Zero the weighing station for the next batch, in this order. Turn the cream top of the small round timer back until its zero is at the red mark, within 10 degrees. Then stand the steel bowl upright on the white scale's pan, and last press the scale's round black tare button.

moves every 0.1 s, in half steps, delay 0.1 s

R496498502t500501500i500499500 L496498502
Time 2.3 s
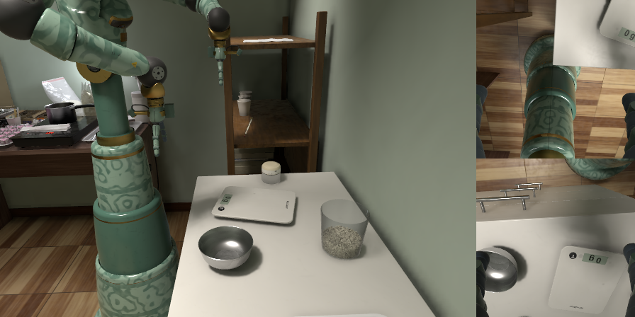C523 R452569434500600500498500600084t500451596i500549597e407496402 L487543505500600500503500400083t500550596i500451597e465482562

R509490513498504496500t500504501i500497501 L481494508495502503500
R526478531495510491500t500515504i500477504 L459488518488502507500
R544466551494516485500t500503500i500496500 L435480531481504511500
R557458567492522481500t500512502i500480502 L417472541474506512500
R565452574491524480500t500531497i500456489 L417468541474506510500
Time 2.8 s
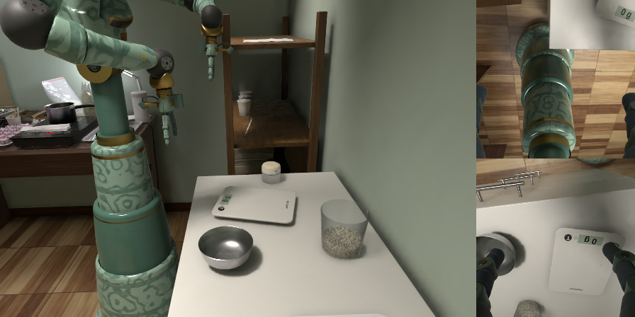C523 R460564441507600497507503600068t500459598i500537599e409500405 L477540509494599490501490401083t500550596i500451597e462482570

R568450575493524479500t500505500i500491500 L426468536479504507500
R567452573493524479500t500484497i500523497 L442474527484504504500
R567452573491524480500 L459480520490502503500
R567452573491524480500 L473486513494502501500
R567452573491524480500
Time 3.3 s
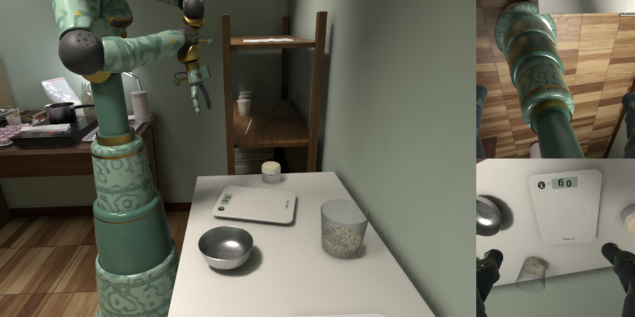C523 R479551461524596485530507595071t500457597i500539598e422514420 L461533517489596475498474403083t500550596i500451597e452480587

R567452573491524480500t500499499
R568452575493524479500
R568452575492524477500
R567452573490524478500
R567452573491524480500
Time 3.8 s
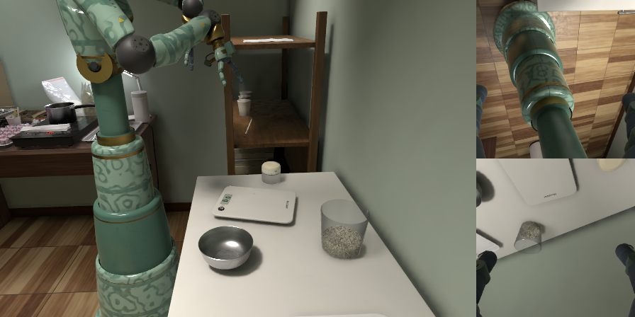C523 R498539481537588471552506585078t500456596i500544597e441517443 L461533517489596474498473404083t500550596i500451597e451480589

R567452573493524479500
R561454567494522481500
R551460556493520483500 L497498499
R540470544495514487500
R531478531497510490500
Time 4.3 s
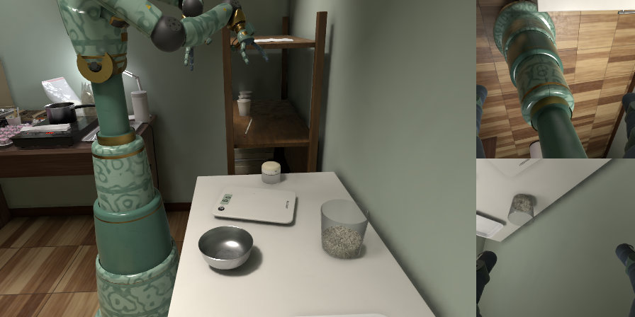C523 R515527498544579456569502573078t500456596i500544597e455507467 L461532517489596474498473404083t500550596i500451597e451480589

R518486515499506494500
R505492504
hold
R496498497500500500500
hold
hold
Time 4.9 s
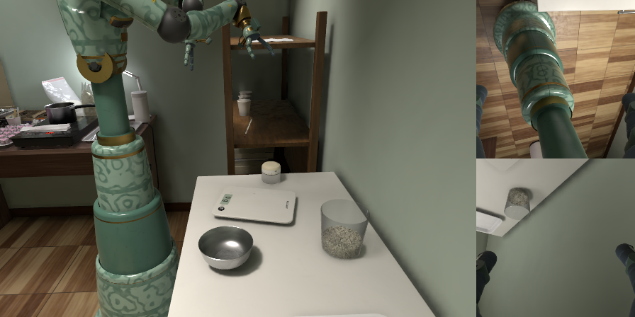C523 R519525502545577454572500570078t500456596i500544597e458503474 L461532517489596474498473404083t500550596i500451597e451480589

hold
R497498495
R494498494 L495498496
R494498494
hold
hold
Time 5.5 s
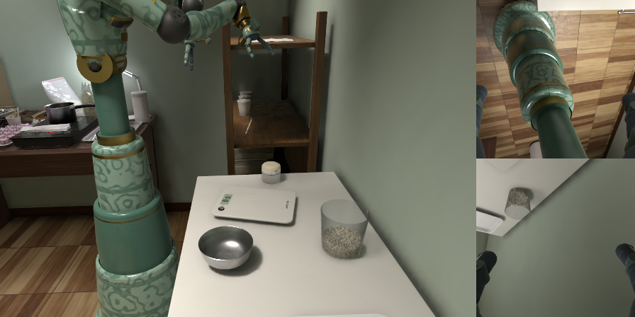C523 R518525501545576454572500570078t500456596i500544597e458503474 L460532517489596474498473404083t500550596i500451597e451480589

hold
R496500497 L496500497
R496506497e500504504 L496506497e500510500
R496514497e500514504 L496514497e497524499
R496522497e501524506 L499522498e497534499
R498528496e501532506 L499528498e497542499
R498534496e501538506 L496536497e497548499
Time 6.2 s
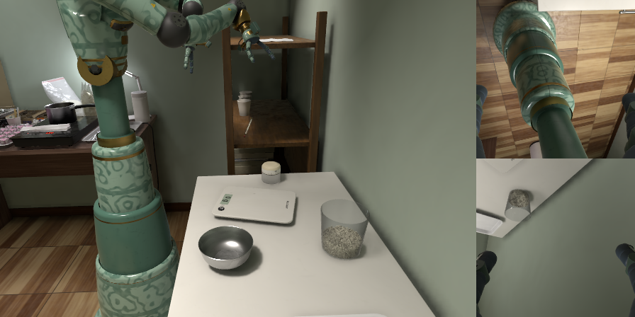C523 R518528501545577454572500570078t500456596i500544597e458506474 L460536517489596474498473404083t500550596i500451597e451485589

R496542497e498542505 L496542497e497552499
R496548497e498544505 L496548497e497554499
R496546497e498542505 L499548498e497554499
R499540498e500540504 L498542496e499548498
R497540499500500500500e500540504 L496540497e499546498
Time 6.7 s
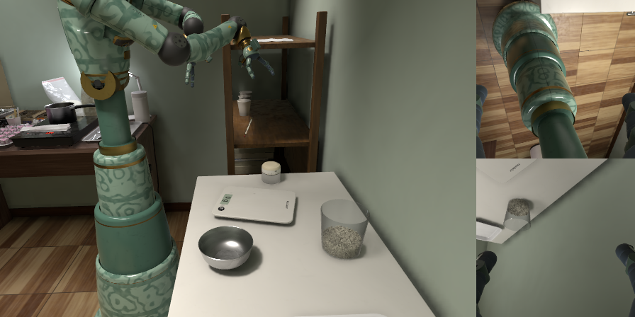C523 R518540501545577454572500570078t500456596i500544597e457518475 L460548517489596474498473404083t500550596i500451597e450499589

R496538497e502540504 L496538497e500546500
R496538497e502540504 L497538499e500546500
R498540496e502540504 L497540499e500546500
R498538496e502540504 L498538496e500546500
R496540497e502540504 L498540496e499546498
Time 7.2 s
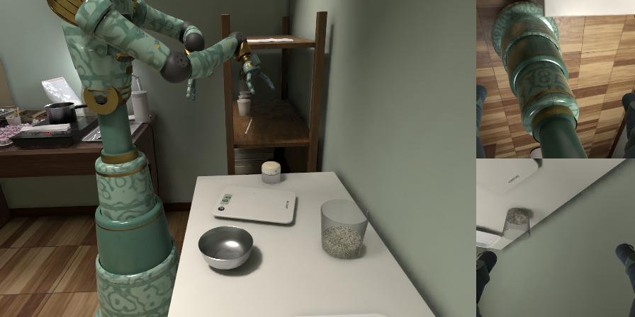C523 R518551501545577454572500570078t500456596i500544597e457530475 L460559517489596474498473404083t500550596i500451597e449511589

R496540497e502540504 L496540497e500546500
R496538497e502540504 L497538499e500544500
R496536497e502540504 L499536498e502544499
R497536499e504540503 L499536498e502544499
R499540498e504542503 L496542497e502548499
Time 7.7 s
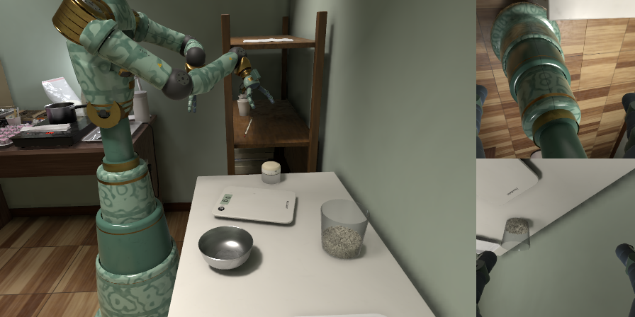C523 R518562501545577454572500570078t500456596i500544597e456541475 L460570517489596474498473404083t500550596i500451597e449523589

R498544496e502544504 L497544499e500550500
R496542497e501544502 L499542498e500548500
R496540497e501542502 L498542496e502548499
R498538496e502542504 L496540497501500502500e502546499
R498538496e504540503 L497536499e502544499
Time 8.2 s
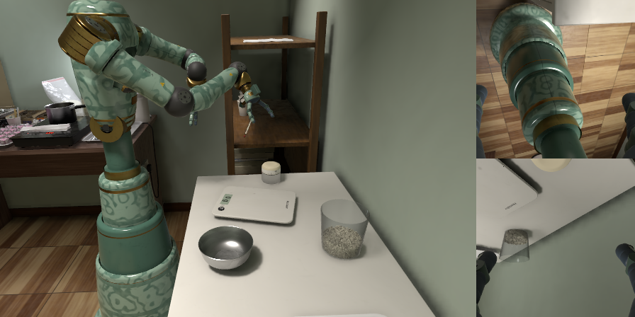C523 R518573501545577454572500570078t500456596i500544597e457553475 L460581517489596474498473404083t500550596i500451597e449536589

R496538497e504540503 L499538498e500546500
R496536497e504540503 L498538496e500544500
R499538498e502540504 L496538497e502544499
R499538498e502540504 L497538499e500544500
R498538496e504540503 L497538499e500544500
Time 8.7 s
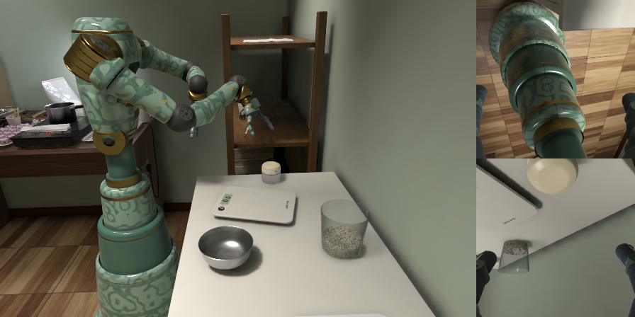C523 R518584501545577454572500570078t500456596i500544597e457565476 L460592517488596474498474404083t500550596i500451597e449548589

R496536497e504540503 L498536496e502544499
R496536497e504540503 L498536496e502544499
R497536499e504540503 L499536498e500544500
R499536498e504540503 L497538499e501544502
R499536498e502542504 L497538499e500546500
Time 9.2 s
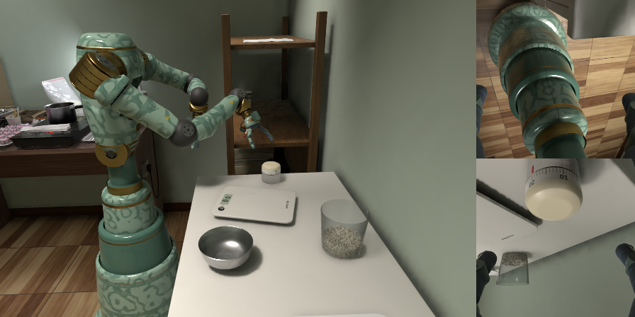C523 R518595501545577454572500570078t500456596i500544597e457576476 L460602517488596474498474404083t500550596i500451597e449560589

R496536497e502542504 L499536498e500548500
R496530497e504540503 L499530498e502544499
R498522496e506536503 L496524497e504540500
R499514498e505524504 L496516497e503528501
Re500512504 L499508498e500516500
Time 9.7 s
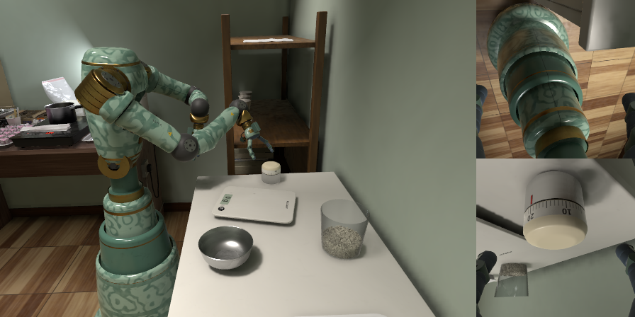C523 R518604501545577454572500570078t500456596i500544597e457588476 L460611517488596474498474404083t500550596i500451597e450572589

L499500498499500498500
hold
hold
E500481
hold
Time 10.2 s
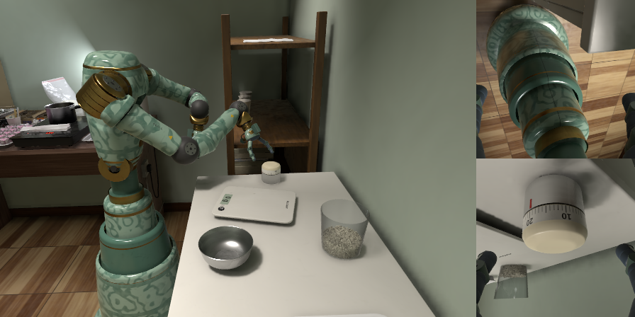C523 R518604501545577454572500570078t500456596i500544597e457589477 L460612517489596474498473404083t500550596i500451597e449574589

hold
hold
hold
hold
R500500496t500501500i500499500
R508506486t500506500i500496500
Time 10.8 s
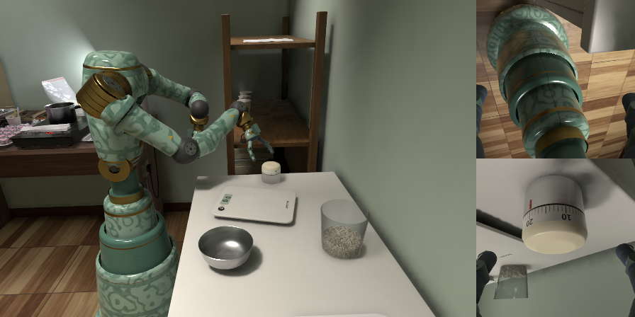C523 R518604501545577454572500570078t500456596i500544597e457589477 L460612517489596474498473404083t500550596i500451597e449574589

R519514476i500496500
R524520473i500496500
R524520473t500502500i500496500
R516518480t500502500i500496500
R508514486t500499500i500496500
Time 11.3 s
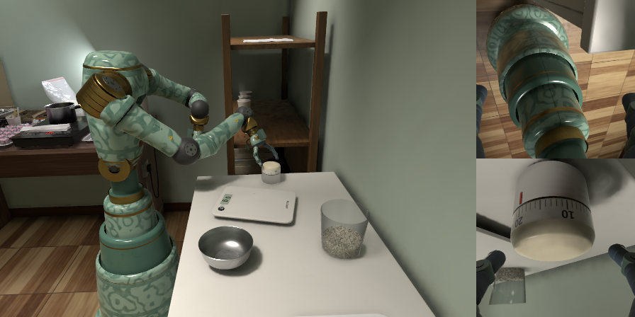C523 R524608496545577454572500570066t500462596i500539597e458589474 L460612517489596474498473404083t500550596i500451597e449574589

R502508492t500496500i500496500
Ri500496500
Rt500498500i500496500
Ri500496500
Ri500496500
Rt500508501i500493500
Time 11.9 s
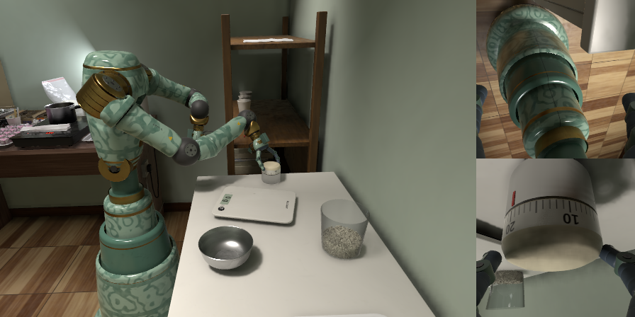C523 R525611495545577454572500570063t500459596i500533597e458589473 L460612517489596474498473404083t500550596i500451597e449574589

Rt500522499i500473495
Rt500536493i500457481
Rt500543484i500450465
Ri500451466
R497502499t500544480i500451462
R497508499
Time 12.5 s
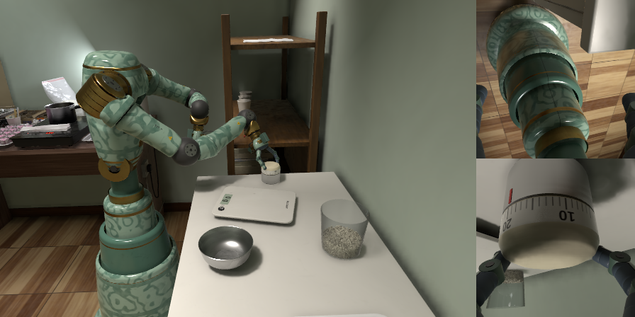C523 R525610495545576454572500570051t500466596i500527596e459589473 L460612517489596474498473404083t500550596i500451597e449574589

R497512499
R497514499
L499500498
R496516497501490502500
R495516496501476502500
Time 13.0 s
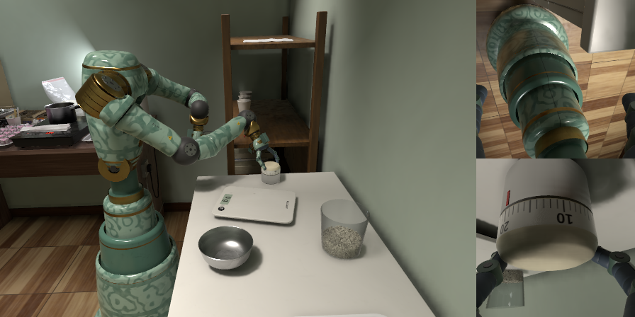C523 R525610495546576454571500570051t500464596i500526596e459589474 L460612517489596474498473404083t500550596i500451597e449574589

R494516497501466502500i500452464
R494516497501462502500
R494516494501460502500
R494516494501460502500
R494516494501460502500
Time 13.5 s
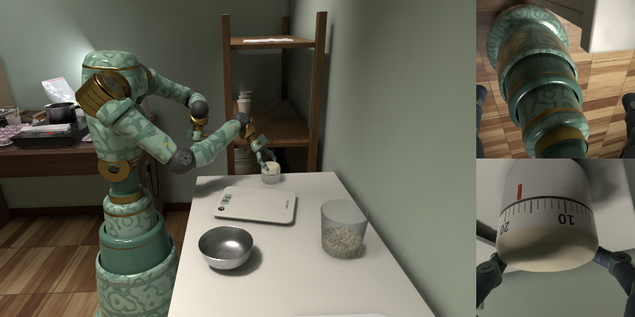C523 R525611495558576471546499589052t500465595i500527596e456593466 L460612517489596474498473404083t500550596i500451597e449574589

R494516494499458503500
R494516494499458503500
R495518496499458503500
R495518496499458503500
R495518496499458503500
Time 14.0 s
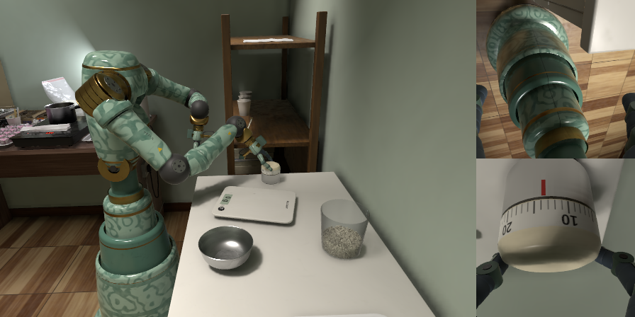C523 R525611495565576494510500599052t500466594i500528595e453595456 L460612517489596474498473404083t500550596i500451597e450574589

R496518493499460503500
R496518493499460503500
R497518495499458503500
R497518495497458504500t500542484i500450465
R497518495496458502500
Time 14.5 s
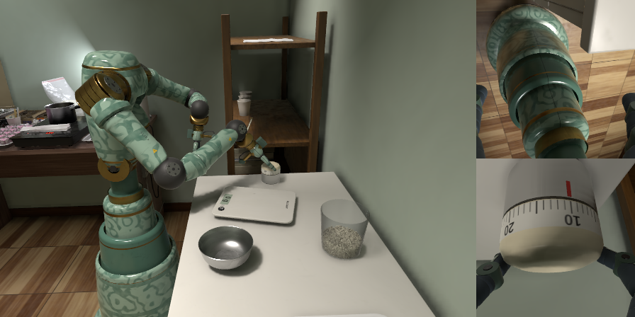C523 R525611494563576518474499596052t500467594i500529595e452594446 L460612517489596474498473404083t500550596i500451597e450574589

R497520495498458501500
R497520495499460503500
R497518495497460504500
R497518495496458502500
R499518494496458502500
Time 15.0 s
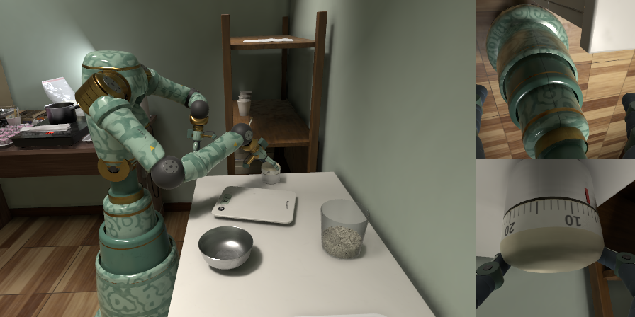C523 R525611494552576539441500581052t500467594i500529595e453590439 L460612517489596474498473404083t500550596i500451597e450574589

R498520492496458502500
R499520494496460502500
R499518494496460502500
R498520492498458501500
R499520494498458501500
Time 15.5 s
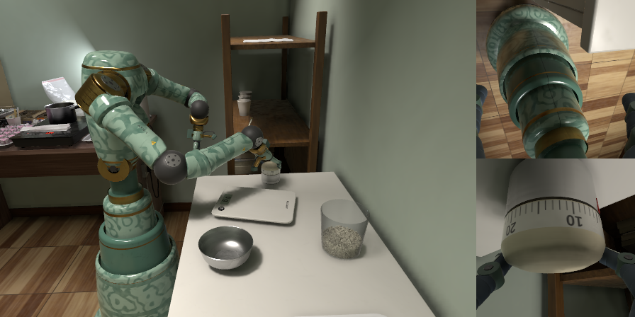C523 R524611494535576555416500554052t500468594i500530594e456585436 L460612517489596474498473404083t500550596i500451597e450574589

R499520494496460502500
R499518494496466502500
R499518494498472501500
R499518494498484501500
hold
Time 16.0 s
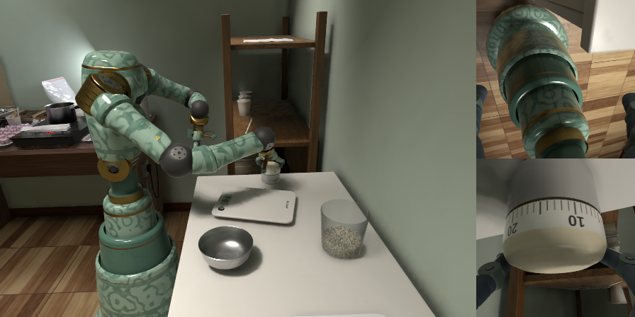C523 R525611494517576563404500527052t500468594i500531594e460582439 L460612517489596474498473404083t500550596i500451597e450574589

R497518495
hold
R499500498500500500500t500532491i500455479
R498500496t500512499i500479497
R497504495497498499500t500498500i500501500
R495500496t500496499i500503500
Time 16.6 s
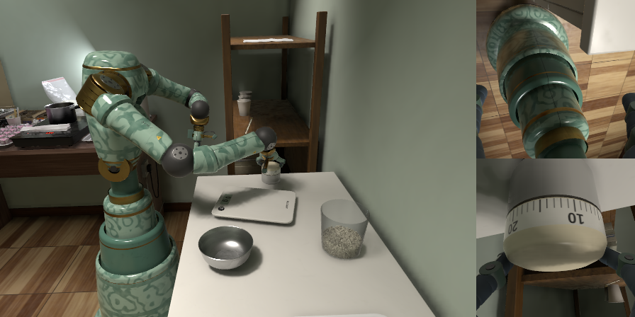C523 R525611494516576563403499526053t500468594i500532595e461581439 L460612517489596474498473404083t500550596i500451597e450574589

R496494497t500495500i500504500
R496492497t500490501i500510501
Rt500492502
Rt500497502i500505501
hold
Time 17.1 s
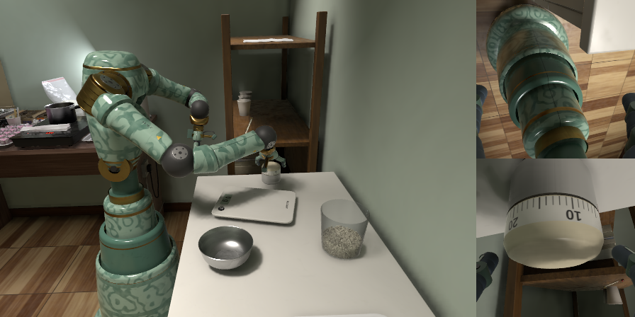C523 R525610493516576563403500525075t500457595i500542596e461581438 L460612517489596474498473404083t500550596i500451597e450574589

Ri500499501
hold
R496500502
R497500504
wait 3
R496472493t500512500i500488500
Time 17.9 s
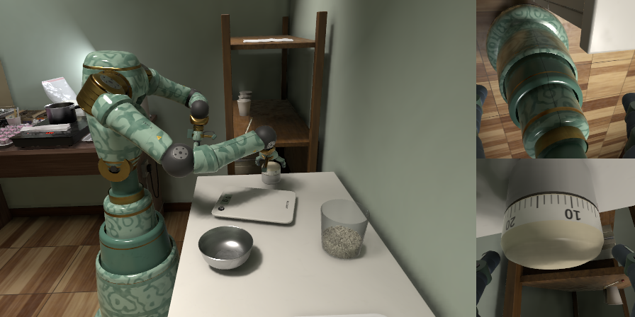C523 R525610494516576563403500525073t500458596i500541597e461581438 L460612517489596474498473404083t500550596i500451597e449574589

R493448483498500501500
R482438462493504499500i500488500
R468442442487510498500t500505500i500495500
R457460425481514499500t500504500i500496500
R451478415478518501500t500497501i500493500
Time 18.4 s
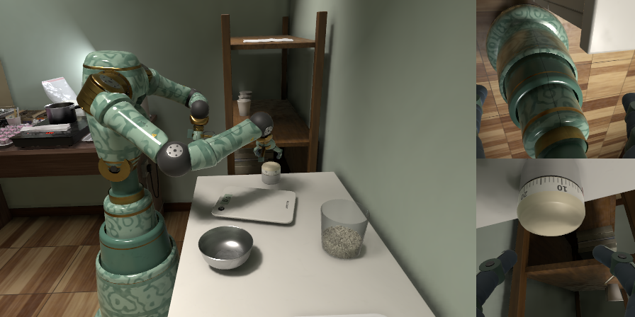C523 R521599486519579558404502529048t500470596i500529597e459577430 L460612517489596474498473404083t500550596i500451597e449574589

R448490412477518499500t500512499i500472492
R448496412474518498500t500502500i500501500
R448498412474520498500t500502499i500503500
R449498414475520500500t500496500i500513502
R449498414475518500500
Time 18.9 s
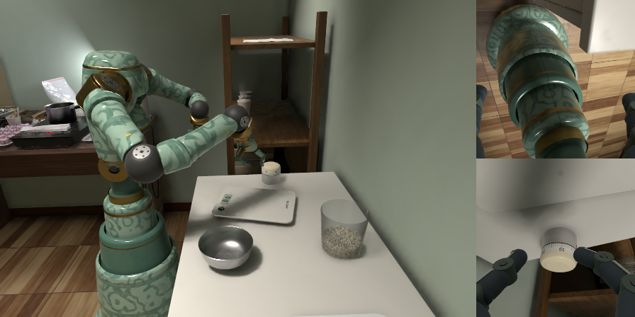C523 R508596462528590535411511544034t500475596i500519596e445571412 L460612517489596474498473404083t500550596i500451597e449574589

R449498414475518500500
R449498414474520498500
R449498414474520498500
R449498414475518500500
R449498414475518500500
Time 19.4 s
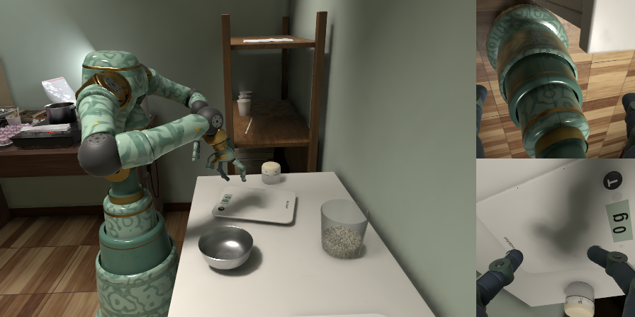C523 R495596438532594507420523555042t500473596i500526596e429560399 L460612517489596474498473404083t500550596i500451597e449574589

R449500414474520498500
R451504418474520498500
R456512428477516499500
R465518440481514499500
R474520457487512500500
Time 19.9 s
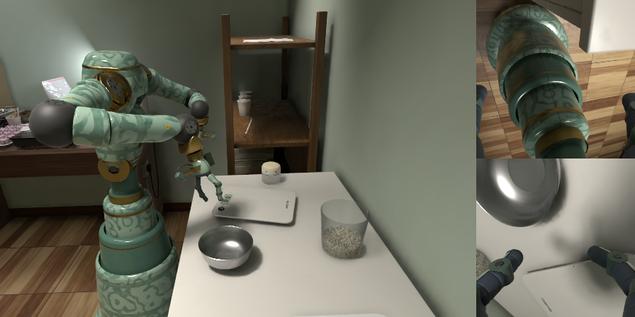C523 R482597415532593480430537561042t500473596i500526596e414541394 L460612517489596474498473404083t500550596i500451597e450574589

R482518471491508500500
R490510485495504498500
hold
hold
hold
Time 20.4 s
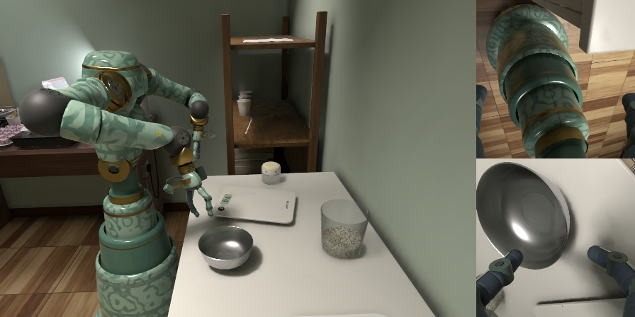C523 R478601407531591471434542562042t500473596i500526596e412538395 L460612517489596474498473404083t500550596i500451597e450574589

hold
R497498504
hold
R499498503
R499498503
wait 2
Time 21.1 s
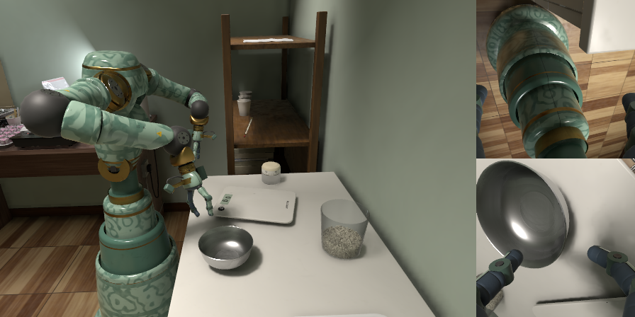C523 R479601408531591471434542562042t500473596i500526596e412538395 L460612517489596474498473404083t500550596i500451597e450574589

R500512500t500505500i500495500
R503526496
R505534493t500505500i500495500
R506538494t500505500i500495500
R506540494t500505500i500495500
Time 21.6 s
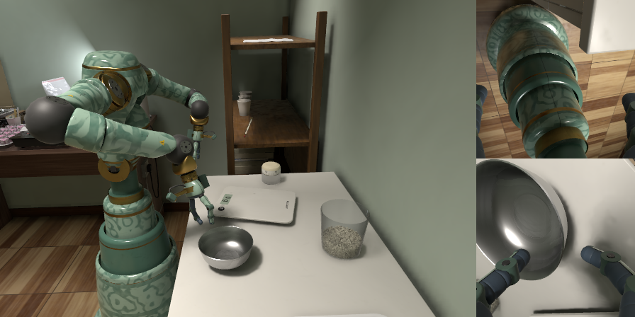C523 R480607406531591471434542562032t500478596i500521596e414541394 L460612517489596474498473404083t500550596i500451597e450574589

R505538493t500505500i500496500
R504530495t500505500i500496500
R502520499t500505500i500496500
Rt500505500i500496500
R498500501t500505500i500496500
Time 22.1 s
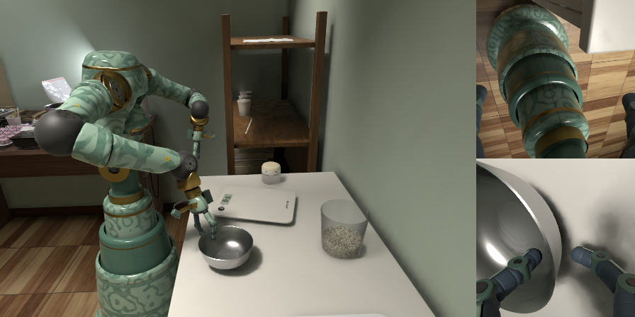C523 R481616405531591471434542562018t500487596i500515596e416547395 L460612517489596474498473404083t500550596i500451597e450574589

Rt500505500i500496500
Rt500505500i500496500
Rt500505500i500496500
Rt500505500i500496500
Rt500505500i500496500
Ri500496500
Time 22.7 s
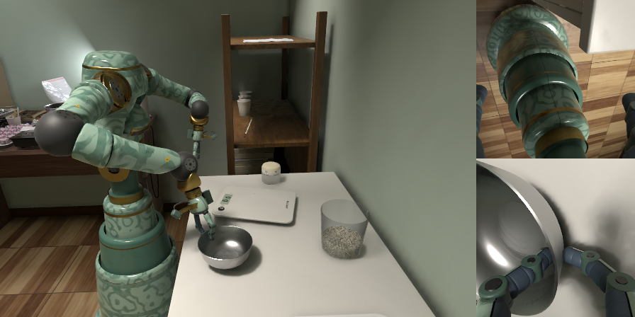C523 R481616405531591471434542562003t500495597i500508597e416548395 L460612517489596474498473404083t500550596i500451597e450574589

Rt500502499i500498499
Rt500512492i500483490
Rt500521484i500471477
Rt500525478i500466468
Rt500524479i500467469
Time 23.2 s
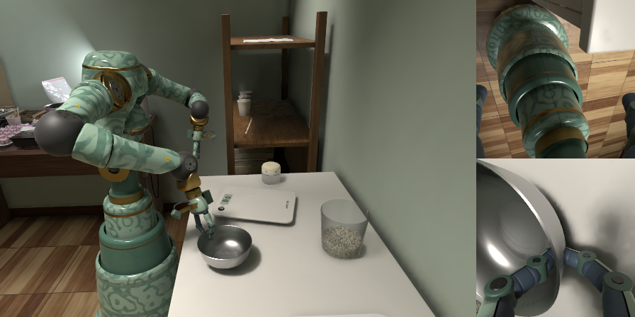C523 R481616405531591471434542562000t500498596i500506596e416548395 L460612517489596474498473404083t500550596i500451597e450574589

Rt500524480
R498496501
R498486501
R499472503
R503460514500498500500
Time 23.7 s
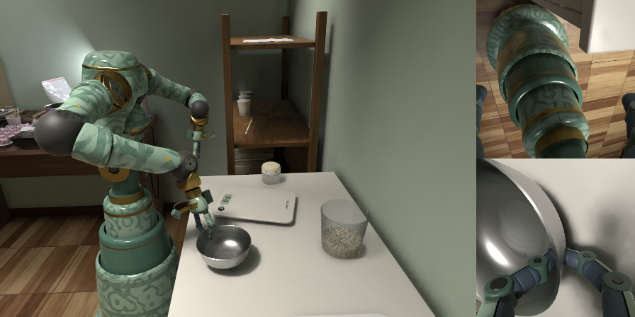C523 R481615405531591471434542562000t500498595i500506595e416547395 L460612517489596474498473404083t500550596i500451597e450574589

R509454529498496501500
R519462556498492501500
R531474581500488500500
R536486592500486500500
R537494594499486498500e561576528
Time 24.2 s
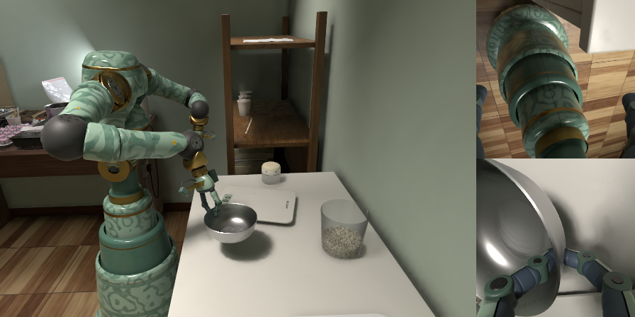C523 R486606416532591473430542558000t500498595i500506595e420552396 L460612517489596474498473404083t500550596i500451597e450574589

R536496594499486498500
R537498596499488498500
R536500594500488500500
R536502592502486499500
R531506581502488499500
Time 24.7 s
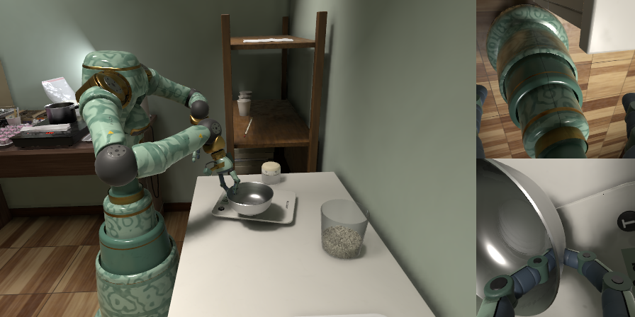C523 R496605441535591477424542549000t500498595i500506595e437570406 L460612517489596474498473404083t500550596i500451597e449574589

R526510568500490500500
R515518544
R507524521499496498500
R499522507
R498516501
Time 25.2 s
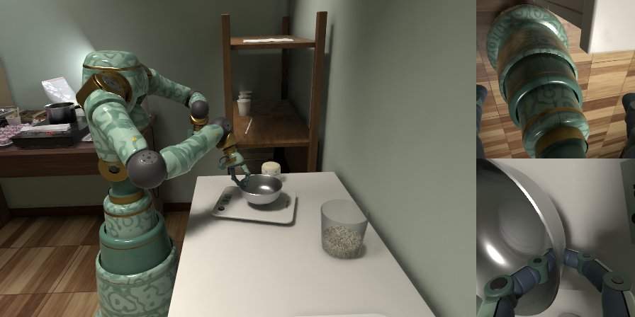C523 R503609457537591479420542543000t500498595i500506595e447578417 L460612517489596474498473404083t500550596i500451597e449574589

hold
R497500499
hold
hold
hold
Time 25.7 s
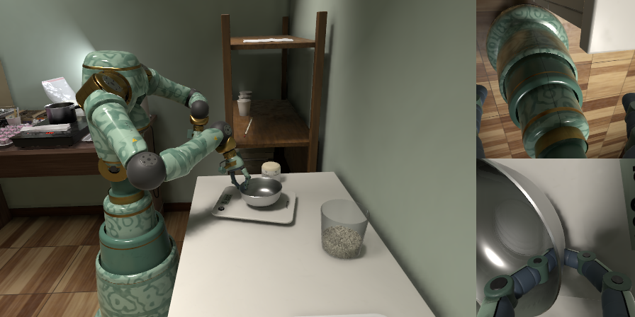C523 R503612457537590480420543543000t500498595i500506595e446578417 L460612517489596474498473404083t500550596i500451597e449574589

hold
hold
R499500498
hold
hold
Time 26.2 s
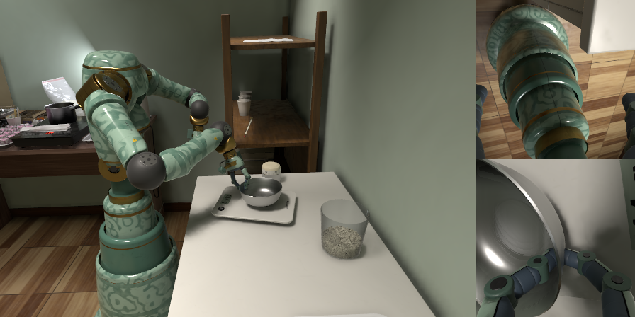C523 R503612457537590480420543543000t500498595i500506595e446578417 L460612517489596474498473404083t500550596i500451597e449574589

hold
R497500499t500513492i500480488
Rt500499500i500499500
Rt500498500i500502500
R498494501t500496500i500504500
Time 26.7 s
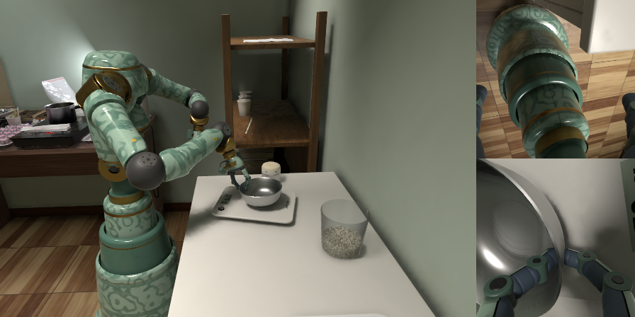C523 R503612456537590480420543543000t500497596i500506596e446578417 L460612517489596474498473404083t500550596i500451597e449574589

R495482503t500490500i500509500
R489468504501500502500t500488500i500509501
R475456496502500504500t500492501i500504501
R460452485503500505500t500497500
R448464471504500507500
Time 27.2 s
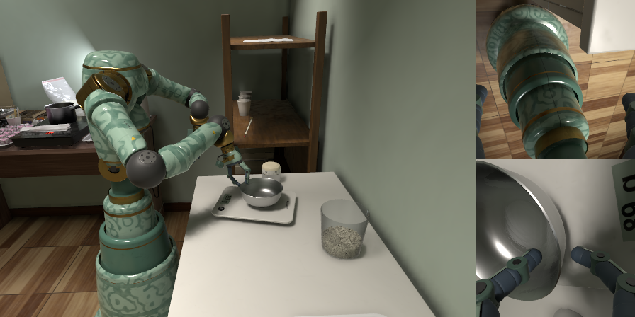C523 R500606456536591480420541543020t500485596i500515597e446576415 L460612517489596474498473404083t500550596i500451597e449574589

R442486461506500511500
R450514454506500511500
R462534455506500511500i500501500
R475538463505500509500
R486530474504502507500
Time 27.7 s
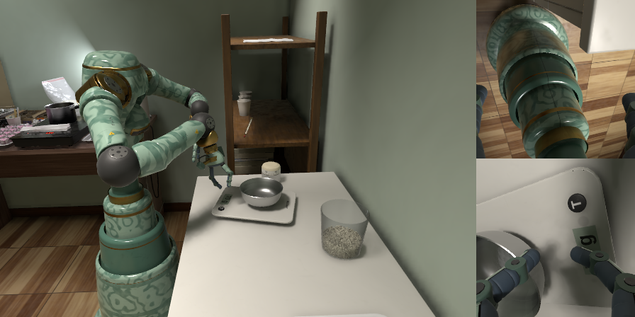C523 R488605446528595485417532545020t500485596i500515597e435569405 L460612517489596474498473404083t500550596i500451597e449574589

R491516487
hold
R498500501
hold
R498500501t500504500i500495500
R499508503
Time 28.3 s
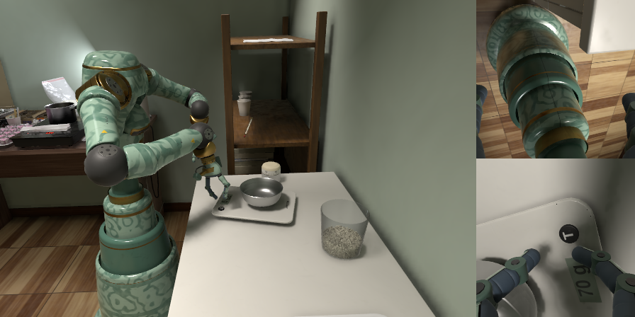C523 R486610442525596486416529546020t500485596i500516597e431568403 L460612517489596474498473404083t500550596i500451597e449574589

R499516503t500504500i500495500
R499520503t500504501i500495500
R499520503t500504501i500495500
R499520503t500505500i500495500
R496518502t500506500i500494500
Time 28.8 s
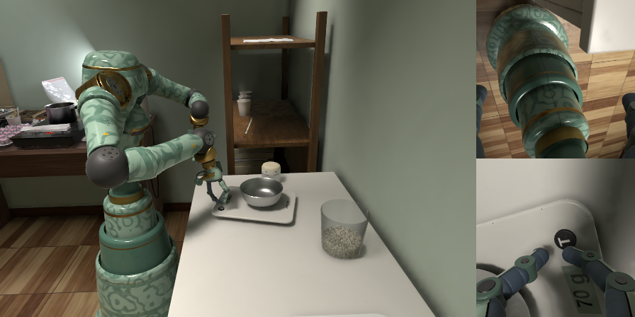C523 R486614443525596486416529546007t500491597i500509597e431570403 L460612517489596474498473404083t500550596i500451597e449574589

R498516501t500506500i500494500
R498514501t500504498i500493497
R498510501t500514492i500480488
R498508501t500508496i500490495
Rt500506498i500494498
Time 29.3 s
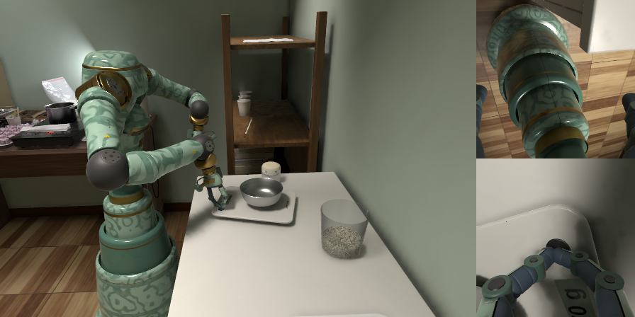C523 R486618443525596486416529546000t500496597i500502596e431571404 L460612517489596474498473404083t500550596i500451597e449574589

Rt500511495i500489495
Rt500521487i500476482
Rt500528477i500468467
R498500501t500527478i500468468
R498482501t500515492i500479486
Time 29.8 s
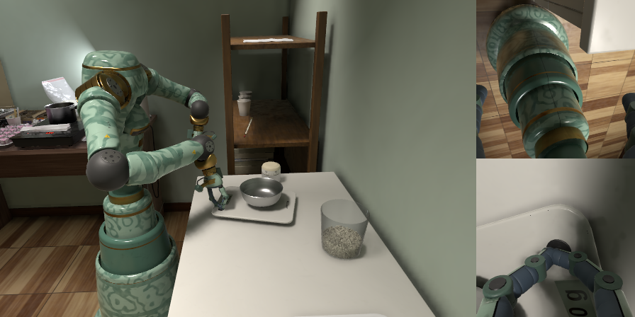C523 R486618443525596486416529546000t500496597i500501595e431572404 L460612517489596474498473404083t500550596i500451597e450574589

R497458499t500482504i500512505
R494440497t500459501i500546503
R487434493t500459499i500548501
R478438485t500472495
R471442477
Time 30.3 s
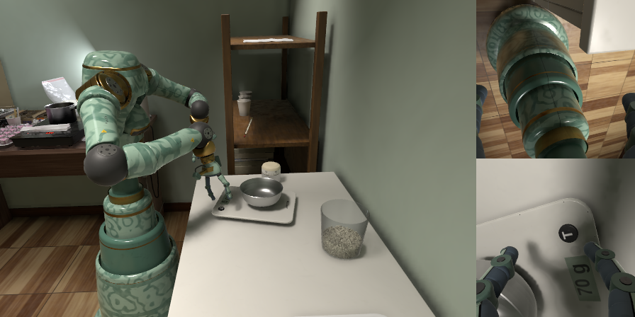C523 R485608442525596486416529546061t500462600i500533601e431567402 L460612517489596474498473404083t500550596i500451597e449574589

R467444473t500496499
R465448474
R469456476
R472462479
R480470484
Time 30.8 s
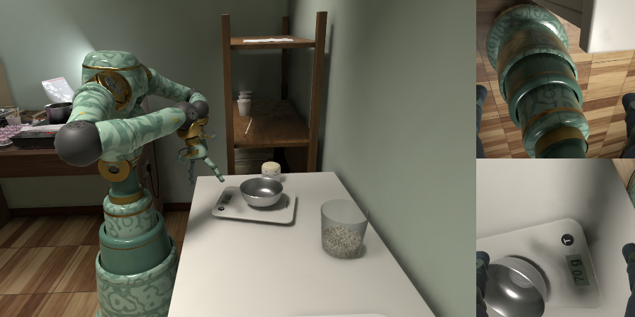C523 R477594435525596486416529546084t500451597i500549597e422552396 L460612517489596474498473404083t500550596i500451597e449574589

R485478490
R491488496
hold
hold
hold
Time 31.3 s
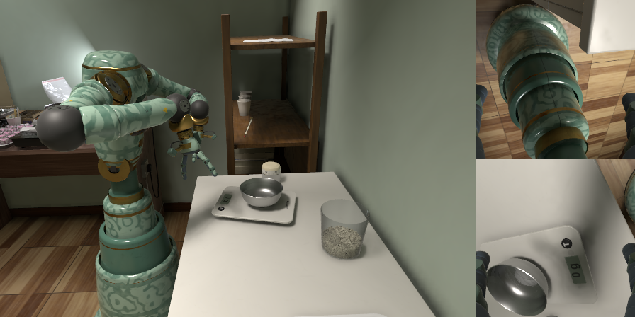C523 R474589433525596486416529546084t500451597i500549597e418545395 L460612517489596474498473404083t500550596i500451597e450574589

hold
hold
hold
hold
hold
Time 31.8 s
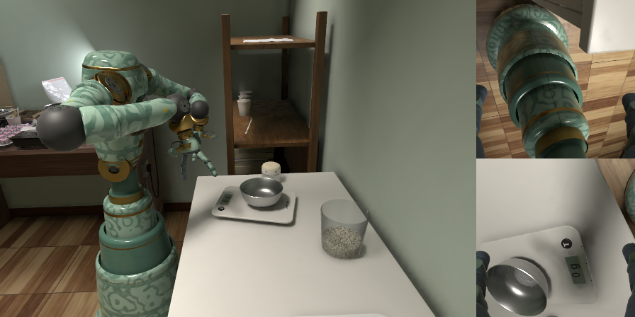C523 R474589433525596486416529546084t500451597i500549597e418545395 L460612517489596474498473404083t500550596i500451597e450574589

hold
hold
hold
hold
hold
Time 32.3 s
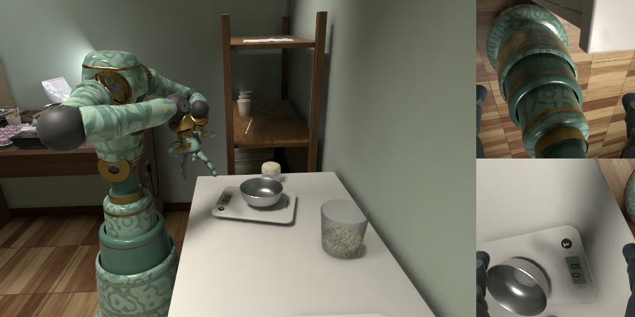C523 R474589433525596486416529546084t500451597i500549597e418545395 L460612517489596474498473404083t500550596i500451597e450574589

done
